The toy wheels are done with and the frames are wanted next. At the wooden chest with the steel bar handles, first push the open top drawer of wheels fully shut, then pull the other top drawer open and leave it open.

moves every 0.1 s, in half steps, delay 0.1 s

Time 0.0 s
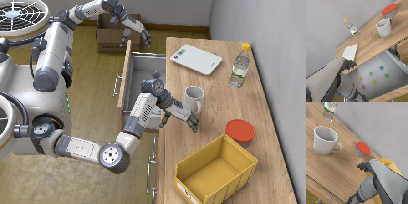C543 R531740474500600500600500504096t515488623i521606624m504606625r487607622l472604602e477721418 L487726582499600500400499496096t515512623i521394624m504394625r487393622l472396602e409712603

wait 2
R500502500
Re500496496 L500502500e502502504
Re498490494 Le504502506
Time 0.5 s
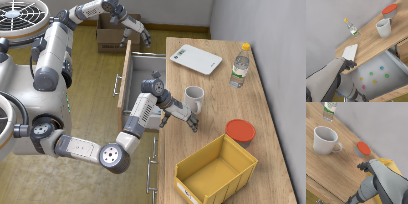C543 R531740474500600500600500504096t515488623i521606624m504606625r487607622l472604602e477721418 L487726582499600500400499496096t515512623i521394624m504394625r487393622l472396602e409712603

Re498488494 Le503504508
Re498488494 Le505506508
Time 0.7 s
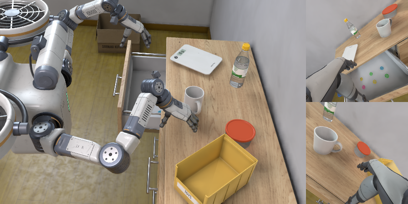C543 R531740474500600500600500504096t515488623i521606624m504606625r487607622l472604602e477720417 L487726582499600499400499496096t515512623i521394624m504394625r487393622l472396602e409712604

Re499486492 Le507508509
Re499486492 Le510510507
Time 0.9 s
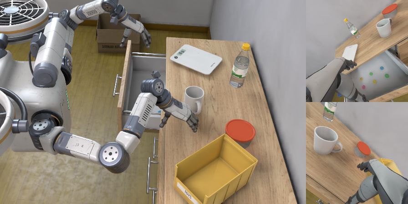C543 R531740474500600500600500504096t515488623i521606624m504606625r487607622l472604602e477718417 L487726582499600500400499496096t515512623i521394624m504394625r487393622l472396602e410713605

Re499484492 Le512514507
Re497482492 L500502502e516520505
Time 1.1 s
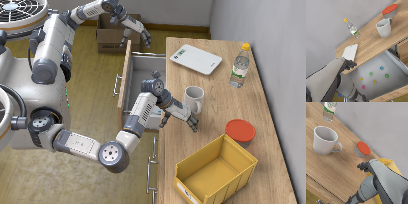C543 R531740474500600500600500504096t515488623i521606624m504606625r487607622l472604602e476716416 L487726581499600499400499496096t515512623i521394624m504394625r487393622l472396602e411714606

Re497480492 Le518522501
Re496482494 Le516518497
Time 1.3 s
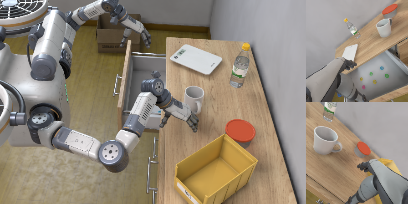C543 R531740474500600500600500504096t515488623i521606624m504606625r487607622l472604602e476714415 L487726582500600499400500496096t515512623i521394624m504394625r487393622l472396602e414717606

Re496480494 Le514518495
Re496478494 Le513516493
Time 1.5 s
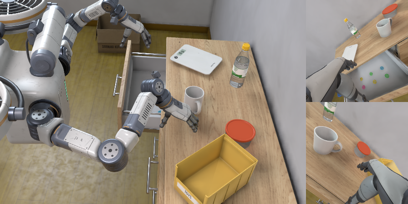C543 R531740474500600500600500504096t515488623i521606624m504606625r487607622l472604602e476712414 L487726582499600499400499496096t515512623i521394624m504394625r487393622l472396602e415719605

Re496480494 Le507510490
Re496480494 L502500500e505506490
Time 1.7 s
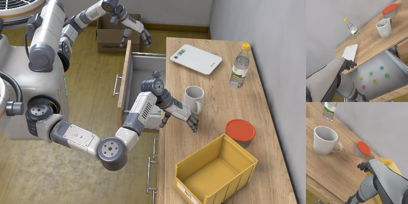C543 R531740474500600500600500504096t515488623i521606624m504606625r487607622l472604602e475709414 L487727582499600499400499496096t515512623i521394624m504394625r487393622l472396602e416720605

R500500500e496478496 Le503504490
Re496482496 L500500500e499502490
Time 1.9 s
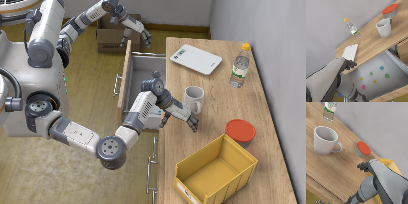C543 R531740474500600500600500504096t515488623i521606624m504606625r487607622l472604602e475707413 L487726582499600499400499496096t515512623i521394624m504394625r487393622l472396602e416721603

R500498500e496484498 Le497498492
Re498488498 Le497498492
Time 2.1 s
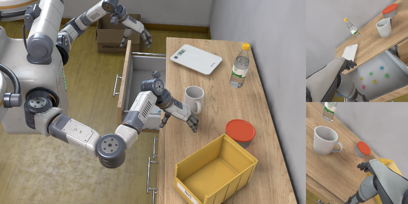C543 R531740474500600500600500504096t515488623i521606624m504606625r487607622l472604602e475705413 L487726582499600500400499496096t515512623i521394624m504394625r487393622l472396602e416721602

hold
Re498492498 L500498500e498496498
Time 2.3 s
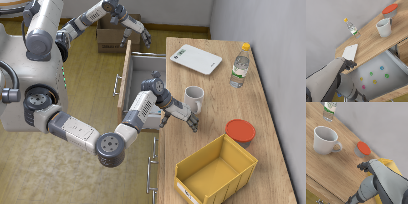C543 R531740474500600500600500504096t515488623i521606624m504606625r487607622l472604602e475704413 L487726582499600500400499496096t515512623i521394624m504394625r487393622l472396602e416721602

Le498496498
hold
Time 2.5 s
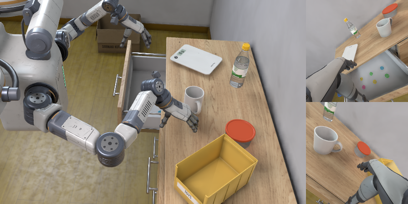C543 R531740473500600500600500504096t515488623i521606624m504606625r487607622l472604602e475703413 L487726582499600500400499496096t515512623i521394624m504394625r487393622l472396602e415720601

hold
hold
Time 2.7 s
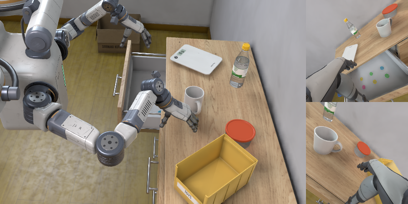C543 R531740474500600500600500504096t515488623i521606624m504606625r487607622l472604602e474703413 L487726582499600500400499496096t515512623i521394624m504394625r487393622l472396602e415720601

hold
Rt500506501i500494501m500493500r500493500l500495503 L488508503500502496500
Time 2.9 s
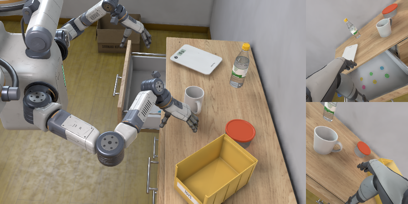C543 R531740474500600500600500504096t515488623i521606624m504606625r487607622l472604602e474703413 L487726582499600500400499496096t515512623i521394624m504394625r487393622l472396602e415720601

Rt500512501i500488501m500488500r500488500l500491505 L474520506501502492500
Ri500486501m500488500r500488500 L459536511499502490500
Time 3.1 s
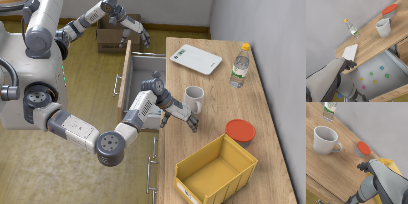C543 R531740474500600500600500504086t515496624i521596626m504598625r488598622l472598606e474703413 L483729583504600500400504497096t515512623i521394624m504394625r487393622l472396602e413727599

Rt500513500i500488500m500488500r500488500l501491504 L447546516499502486500e433582447
Rt500512500i500489500m500488500r500488500l501490503 L434556520501502484500e415584428
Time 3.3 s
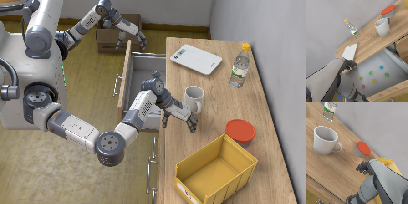C543 R531740474500600500600500504076t515501624i521591626m504593625r488593622l472595607e474703413 L479733584508600499400508497096t515512623i521394624m504394625r487393622l472396602e407736593

R498498500502500500500t500513500i500489500m500488500r500488500l501490502 L426558521501502482500
R494500498504500498500t500513500i500489500m500488500r500488500l500487501 L424560523501502482500
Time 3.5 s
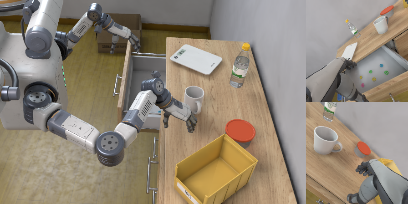C543 R531740474500600501600500504061t515509624i521584626m504585625r488585622l473587609e474703413 L471740586515599499401515498096t515512623i521394624m504394625r487393622l472396602e397746582

R488504497508500497500t500501500i500498500m500496500r500494500l500494500 L428560521501502482500
R480508493512500497500t500508500i500497500m500498500r500495500l500495500 L428564521501504482500
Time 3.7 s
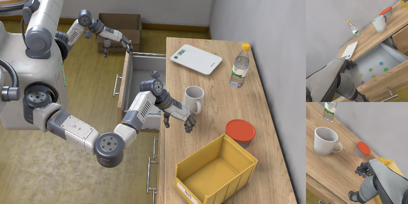C543 R530741473501600503600499504049t515515624i521579626m504579625r488579622l473581609e473704411 L463746589522597499403522498096t515512623i521394624m504394625r487393622l472396602e389752569

R475510490516498495500t500502500i500495500m500495500r500496500l500497500 L434568522499504480500
R471512488519498493500i500495500m500495500l500496500 L449578519500504478500
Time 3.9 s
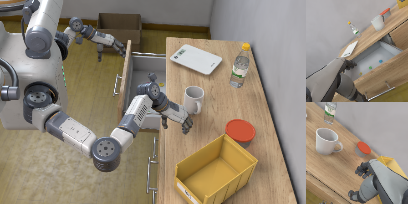C543 R527742473503600509600497504047t515517624i521578626m504579625r488577622l473579609e470706407 L456754591530595499405530499096t515512623i521394624m504394625r487393622l472396602e384755556

R465514488522500494500i500499500m500498500 L463588513502504478500
R463514487524500494500t501513498i500494499m500498499l500499500 L481592511502504478500
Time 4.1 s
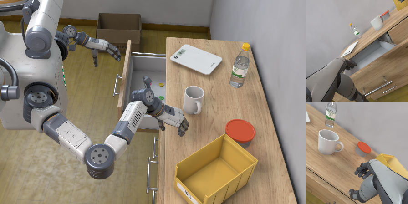C543 R523743472506598518600494504043t515517624i521575626m504576625r488575622l473577609e465708401 L452763592539592498408539501096t515512623i521394624m504394625r487393622l472396602e382757545

R463516487525498492500t500502500i500499500m500499500 L493594510502504476500e497502452
R463516487525498492500t500508499i500494499m500496499 L502592506502504476500e484492477
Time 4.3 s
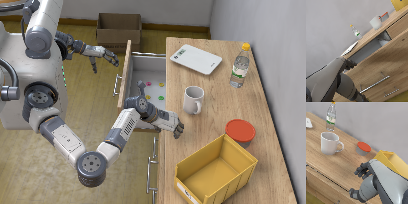C543 R519745470509596527599490504035t516524624i521572625m504575625r488575622l473577609e459710396 L451773593547588498412547502096t515512623i521394624m504394625r487393622l472396602e383757540

R461516487526500494500t499495501i500502500m500499500 L504584506501502480500e482490499
R461516485526500494500 L520562505501502486500e499500508
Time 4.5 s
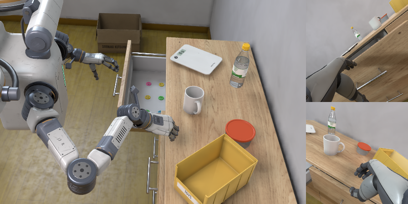C543 R515746469512593536599487503034t515523624i521571625m504573625r488575622l473577609e452711391 L452783594555584497416555502096t515512623i521394624m504394625r487393622l472396602e380756539

R463516487525498492500 L536530502503502492500
R463516487525498492500 L544510499
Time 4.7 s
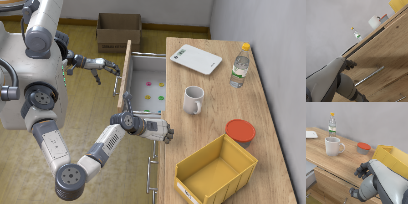C543 R510748468515587547598482502039t515519625i521574625m504574625r488575622l473577609e445711387 L457787594558582498418558504096t515512623i521394624m504394625r487393622l472396602e382757540

R465516488525500492500 L544502499500500500500
R473514490519500493500 L540500499
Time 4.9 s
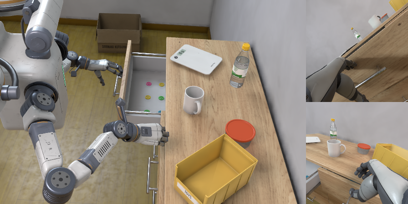C543 R507750467518583553598479500040t515519625i521574625m504574625r488575622l473577609e439710384 L460787594558582497418558504096t515512623i521395625m504395625r487393622l472396602e385758541

R482512495510498497500 L534500498
R486510497508498497500 L530498498
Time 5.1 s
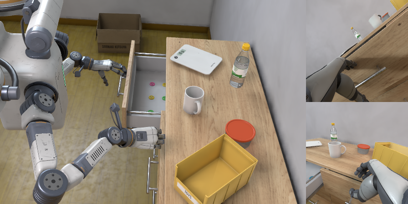C543 R505751466519580557597477500040t515519625i521574625m504574625r488575622l473577609e436709382 L465787594557582497418558503096t515512623i521395624m504394625r487393622l472396602e386759542

R486508499510498497500e476516498 L528498498
R488508497508500497500e468528498 L528498498
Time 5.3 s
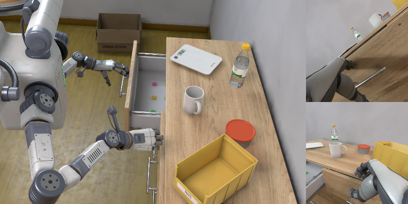C543 R504751467519578559597476500040t515519625i521574625m504574625r488575622l473577609e433711382 L467787594557582497418558503096t515512623i521395624m504394625r487393622l472396602e388760543

R488510497506500496500e466534500 L528500500m500499500
R488512501508498495500e463546507 L532500500
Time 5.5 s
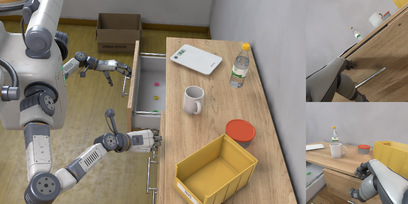C543 R502753466521576562597474500040t515519625i521574625m504574625r488575622l473577609e429714382 L471787594558582497418558504096t515512623i521395625m504395625r487393622l472396602e390760543

R490514497509498493500e453554511 L532500498i500498499m500498500
R491516485506502494500e449548513 L534500498
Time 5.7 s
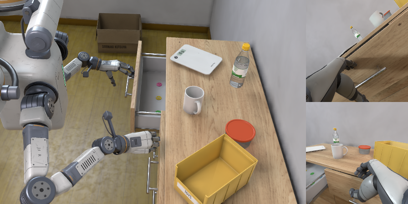C543 R501754466522573564596471499040t515519625i521574625m504574625r488575622l473577609e424720383 L475787593557582497418558503096t515512623i521395625m504394626r487393622l472396602e392761544

R491514485504502494500e455534511 L532500498
R491514491504502494500e461526509 L532500498i500498499
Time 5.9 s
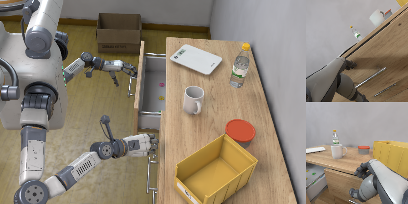C543 R500756465524572565595469498040t515519625i521574625m504574625r488575622l473577609e419724384 L478787593557582497418558503096t515512623i521397625m504394626r487393622l472396602e394761545

R489522491507500488500e453536517 L548500499e508498525
R487538489509498483500e434552530 L574498497i500497499m500498499e507496549
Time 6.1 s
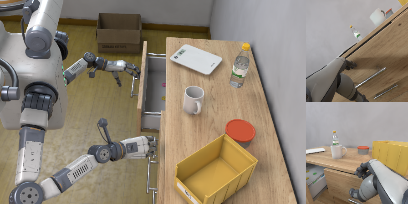C543 R498758464528568568593464498040t515519625i521574625m504574625r488575622l473577609e414728386 L484787593558582497418558503096t515512623i521398625m504396626r488394622l472396602e395761547

R487550487507500478500e433554538 L588500496e516494557
R491554485504500476500 L586500496m500495499e537498545
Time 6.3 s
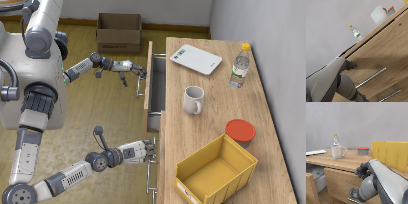C543 R497763463532565569591459497040t515519625i521574625m504574625r488575622l473577609e407734390 L492787593557582497418558503096t515512623i521397625m504395625r488394622l472396602e397761554

R495554488500500474500 L572500497e544502525
R497554490500500474500 L554498498
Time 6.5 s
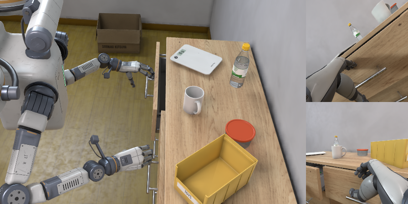C543 R497769461538561569587450497040t515519625i521574625m504574625r488575622l473577609e403738394 L500787592557582497418557504096t515512623i521396625m504393625r488393622l472396602e402761557

R497554490500500476500 L538500499
R499552490500500476500 L530500500m500501500
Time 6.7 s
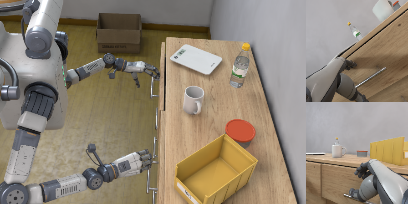C543 R497776460545557569580440497040t515519625i521574625m504574625r488575622l473577609e401741397 L506787592557582497418557504096t515512623i521396625m504391625r488393622l472396602e406761558

R499546492500500478500 L526500500m500502501
R498538494499500482500e511516513 L526500500
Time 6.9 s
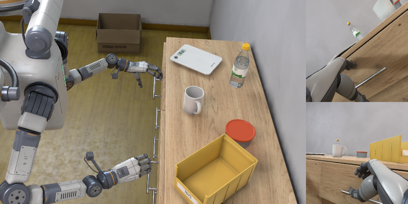C543 R497781459549553569575434497040t515519625i521574625m504574625r488575622l473577609e401744400 L509787592557582497418558504096t515512623i521396625m504394625r488393622l472396602e408761558

R498528494499500486500e514508505 L524500498m499501500
R498520496501500490500e512506503 L524500500
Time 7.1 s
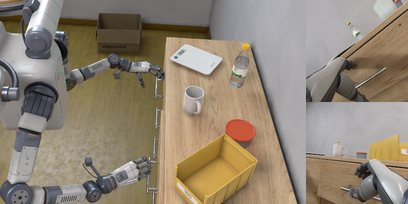C543 R497783458552551569572431498040t515519625i521574625m504574625r488575622l473577609e403745400 L511787592557582497418558504096t515512623i521396625m504394626r488393622l472396602e410761559

R498512498 L518500499
hold
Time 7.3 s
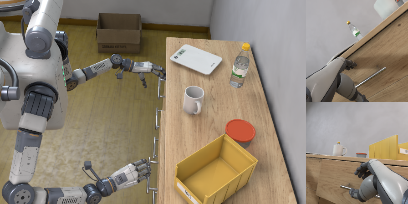C543 R496784458553550569571429497040t515519625i521574625m504574625r488575622l473577609e404745401 L513787592557582497418557504096t515512623i521396625m503395625r488393622l472396602e412761559

hold
Lm501499500
hold
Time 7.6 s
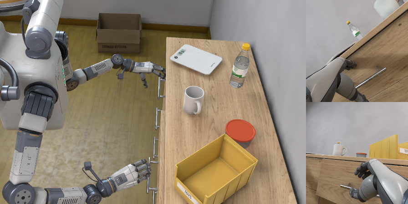C543 R497784458552550569571429497040t515519625i521574625m504574625r488575622l473577609e404745401 L513787592557582497418557504096t515512623i521396625m504395625r488393622l472396602e412761559

R506506500t500506500i500496500m500496500r500495500l500496500 L492500501
R514516499e522504500 L478500502m500499500
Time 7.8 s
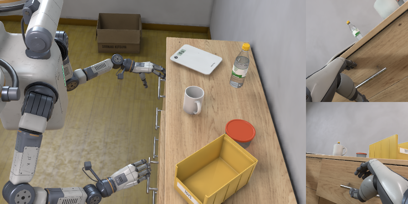C543 R497785458552550569571429497038t515520625i521574625m504573625r488574622l473576609e404746401 L512787592557582497418557504096t515512623i521396625m504394625r488393622l472396602e412761559

R518524499i500496500m500496500r500495500l500496500e532504500 L458500501
R520524499t500505500i500496500m500496500r500495500l500495500e534506500 L440502500
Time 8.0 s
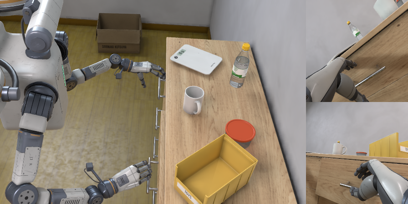C543 R500788458552550569571429497030t515525625i521570625m504570625r488570622l473573609e408746401 L506787592557582498418558504096t515512623i521396625m504394625r488393622l472396602e408761558

R522526500t500505500i500496500m500496500r500495500e534508502 L432502501
R522526500i500496500m500496500r500495500l500495500e536508504 L432500503
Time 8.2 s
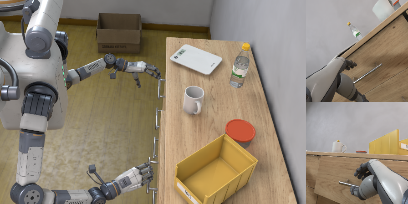C543 R501790458552550569571429497026t515527625i521568625m504568625r488567622l472570609e412747401 L501787592558582498418558504096t515512623i521396625m504394625r488393622l472396602e402761557

R520524499t500505500i500496500m500496500r500495500l500495500e534506506 L442500504
R516522501t500504500i500496500m500496500r500495500l500495500e528506508 L458502501e464492496
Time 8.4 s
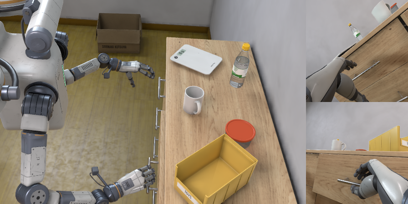C543 R504793457553550569571429497020t515530625i521565625m504565625r488564622l472567609e415748402 L493787593558582498418558504096t515512623i521396625m504394625r488393622l472396602e397760555

R514518501t500504500i500496500m500496500r500495500l500495500e522506507 L476502500e476492502
R510512499t500505500i500496500m500496500r500494500l500494500e516502505
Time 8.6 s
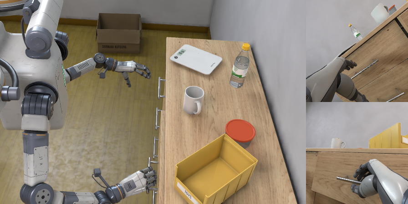C543 R505795458553550569571429497016t515532625i521563625m504563625r488561622l472564609e418748403 L491787593557582498418558503096t515512623i521396625m504394625r488393622l472396602e394759555

R506506498t500505500i500496500m500496500r500495500l500494500e510500501
R502504500t500505500i500496500m500496500r500494500l500494500
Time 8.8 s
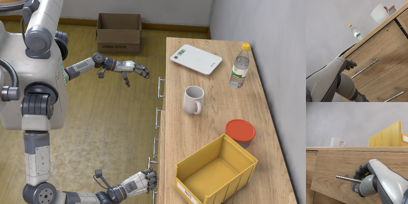C543 R506795457553550569571429497011t515535625i521561625m504561625r488558622l472560609e419748403 L490787593557582498418558503096t515512623i521396625m504394625r488393622l472396602e393759556

Rt500505500i500496500m500496500r500494500l500494500
Rt500505500i500501500m500496500r500494500l500494500
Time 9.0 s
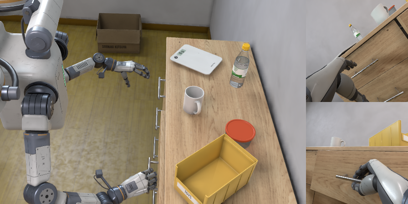C543 R506796457553550569571429497006t515537625i521560626m504558625r488554622l472556610e419749403 L490787593557582497418557503096t515512623i521396625m504394625r488393622l472396602e393759556

Rt500500499i500501500m500496501l500497500
R494500500m500496500l500501500
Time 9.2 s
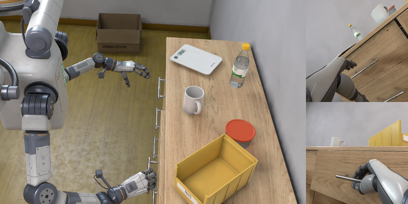C543 R506796458553550569571429497006t514538625i521561626m504555626r488551622l472554610e419748403 L490787593557582497418557504096t515512623i521396625m504394625r488393622l472396602e393759556

R486500499i500499500m500495500
R472500500t501508498i500496499m500499499r500502500l500500499e489490487
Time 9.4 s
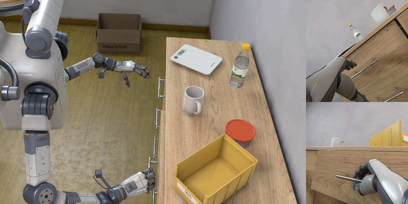C543 R504796457553550569571429497006t515537624i521563626m504555626r488551622l473556610e418748403 L491787593557582497418557504096t515512623i521396625m504394625r488393622l472396602e393759556

R454500501t502520494i499489496m500496497e479486483
R434502503t504529488i499483494m501493495
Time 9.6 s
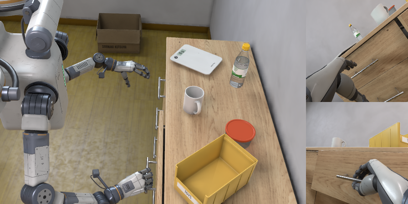C543 R500796458553550569571429497003t515540624i521563626m504555626r488552622l473555609e416747401 L491787593557582497418557504096t515512623i521396625m504394625r488393622l472396602e393759556

R418500502t504529486i499481493m501491495
R408498502i499480492
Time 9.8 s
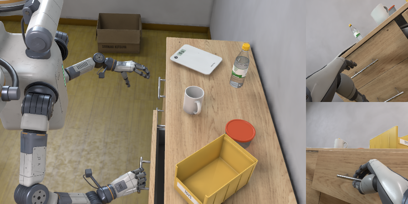C543 R489796458552550569571430498002t515542624i521563626m504555626r488553622l473555609e410745399 L491787593557582497418557504096t515512623i521396625m504394625r488393622l472396602e393759556

R404498503m500490495
R404498503
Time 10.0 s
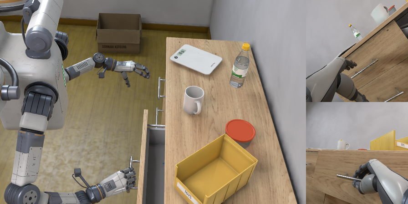C543 R481796459552550569571430498001t515542624i521563626m504555626r488553622l473555609e404742398 L491787593557582497418557504096t515512623i521396625m504394625r488393622l472396602e393759556

R404498503t503520491i499484494m500493496
R402498501t503519492i500485495m501495497
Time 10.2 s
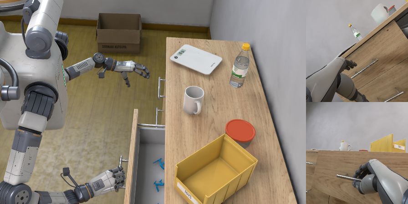C543 R470796459552550569571429498001t515542624i521563626m503554625r488553622l473555609e399740397 L491787593557582497418557504096t515512623i521396625m504394625r488393622l472396602e393759556

R402498501
R404498503t503521491i500484495m501494497l499500500
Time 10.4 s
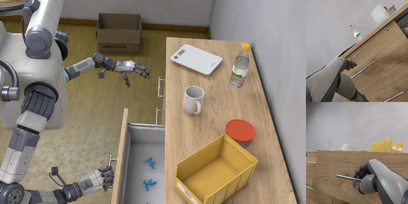C543 R456796459552551569571430498002t515542624i522563626m504555625r488553622l473555609e394737396 L491787593557582497418557504096t515512623i521396625m504394625r488393622l472396602e393759556

R406498504t503524489i499483494
R414498502t502522490i498484494
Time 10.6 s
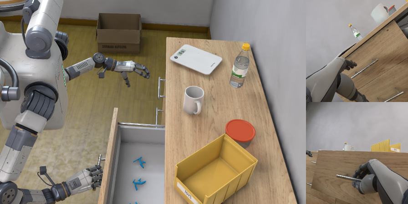C543 R446796460552550569571430498002t515542624i522562626m504554625r488553622l473555609e390735397 L491787593557582497418557504096t515512623i521396625m504394625r488393622l472396602e393759556

R424498503t502520491i498485495m500495497
R444498502t503523490i498484494m501494497
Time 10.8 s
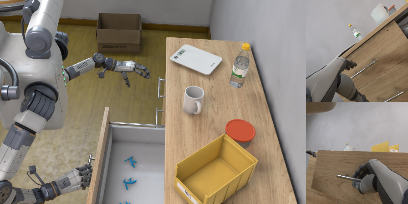C543 R440796460552550569571430498002t515541624i521562626m504554625r488553622l473555609e387734397 L491787593557582497418557504096t515512623i521396625m504394625r488393622l472396602e393759556

R464498500t503526488i499482494
R480498499t504529485i499481492m501493496
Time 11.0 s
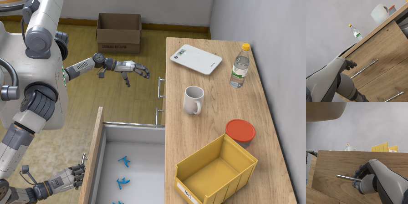C543 R435796460552550569571429498002t515541624i521562626m504554626r488553622l473555609e386733398 L491787593557582497418557504096t515512623i521396625m504394625r488393622l472396602e393759556

R492498499i499481493
hold
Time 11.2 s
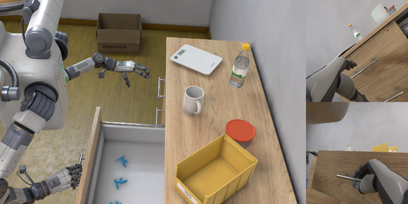C543 R434796460552550569571430498001t515542624i522562626m504554625r488553622l473555609e385733398 L491787593557582497418557504096t515512623i521396625m504394625r488393622l472396602e393759556

hold
R500498498t502515494i499490497m500497498
R498498498t500499500i500499500m501500500l500499500
R496498500t500498500i500502500m500502500r500502500l500502500
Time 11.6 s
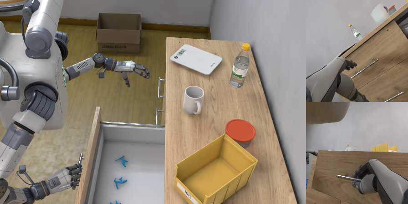C543 R434796460552550569571429498002t515541624i522562626m504555625r488553622l473555609e385733398 L491787593557582497418557504096t515512623i521396625m504394625r488393622l472396602e393759556

R494500500500502500500t500496500i500504500m500504500r500505500
R494500500t500489499i500510499m500506498r500512500l499512500
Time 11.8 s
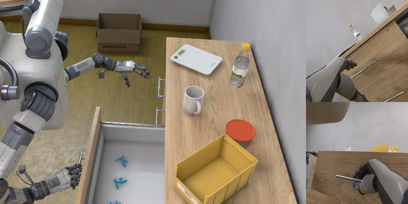C543 R434796460552550569571429498006t515538624i522563626m504557626r488554622l473555609e385733398 L491787593557582497418557504096t515512623i521396625m504394625r488393622l472396602e393759556

R496500500500500500500t500477500i500516499m500520499r500516500l499516501
R496502500t500482500i499510499m500521499r500512500
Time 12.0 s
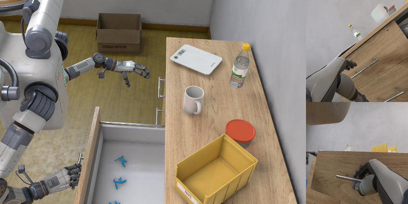C543 R433795460553550569571429497023t515530624i522572625m504563625r488563622l472565609e385733398 L491787593557582497418557504096t515512623i521396625m504394625r488393622l472396602e393759556

R494500500t500490500i499503500m500514500r500509500l500511500
R486488501t500498500m500502500r500507500l500507500
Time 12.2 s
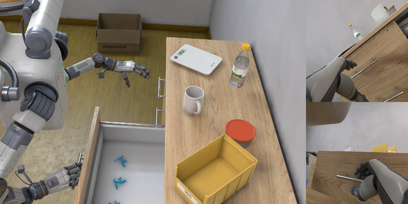C543 R433796460553550569571429497042t515520624i521577625m504576625r488569622l472571610e384733398 L491787593557582497418557504096t515512623i521396625m504394625r488393622l472396602e393759556

R474474500
R462466501l500502500e476468494
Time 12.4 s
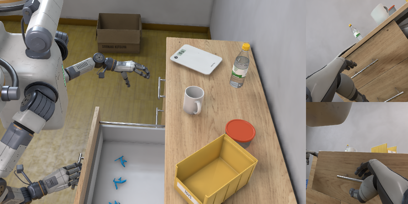C543 R431794460553550569571429497041t515519624i521575625m504576625r487573622l472576609e383730397 L491787593557582497418557503096t515512623i521396625m504394625r488393622l472396602e393759556

R452464503e464464504
R442480502e463476513
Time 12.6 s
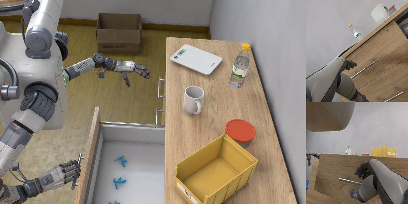C543 R425789461552550569571429498041t515519624i521575625m504575625r487575622l472577609e380726397 L490787593557582497418557504096t515512623i521396625m504394625r488393622l472396602e393759556

R436496502e469490518
R448504502e477496516
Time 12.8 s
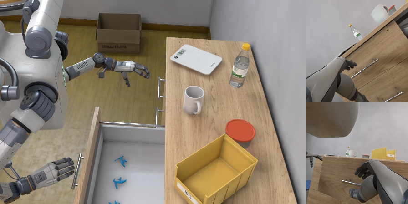C543 R417788461553550569571429497041t515519624i521575625m504575625r487575622l472577609e376725399 L491787593557582497418557503096t515512623i521396625m504394625r488393622l472396602e394759556

R462504503
R480502503
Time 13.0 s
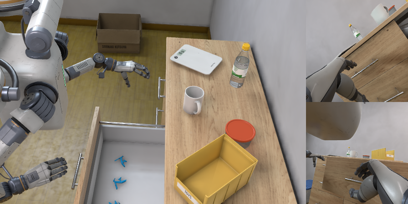C543 R413789461553550569571429497041t515519624i521575625m504575625r487575622l472577609e374725401 L491787593557582497418557503096t515512623i521396625m504394625r488393622l472396602e393759556

hold
R500500500
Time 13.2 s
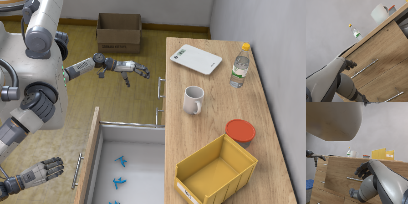C543 R412789461553550569571429497041t515519624i521575625m504575625r487575622l472577609e374725401 L491787593557582497418557504096t515512623i521396625m504394625r488393622l472396602e393759556

hold
hold
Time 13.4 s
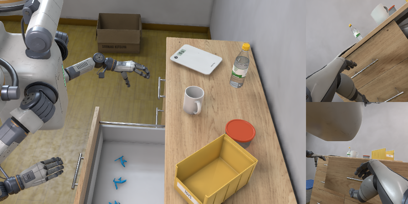C543 R412789461553550569571429497041t515519624i521575625m504575625r487575622l472577609e374725401 L491787593557582497418557504096t515512623i521396625m504394625r488393622l472396602e393759556

hold
hold
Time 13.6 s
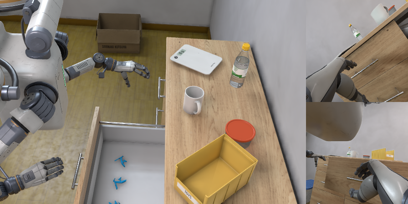C543 R412789461552550569571429497041t515519624i521575625m504575625r487575622l472577609e374725401 L491787593557582497418557504096t515512623i521396625m504394625r488393622l472396602e393759556

hold
hold
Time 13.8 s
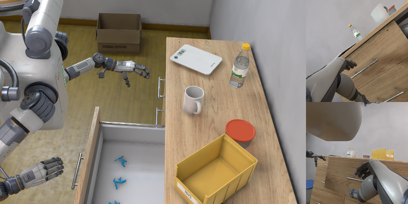C543 R412789461552550569571429497041t515519624i521575625m504575625r487575622l472577609e374725401 L491787593557582497418557504096t515512623i521396625m504394625r488393622l472396602e393759556

hold
hold
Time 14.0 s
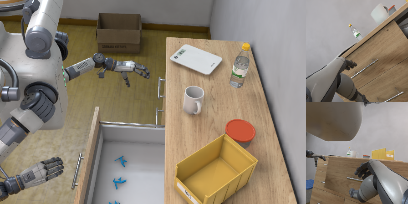C543 R412789461552550569571429497041t515519624i521575625m504575625r487575622l472577609e374725401 L491787593557582497418557504096t515512623i521396625m504394625r488393622l472396602e393759556

done
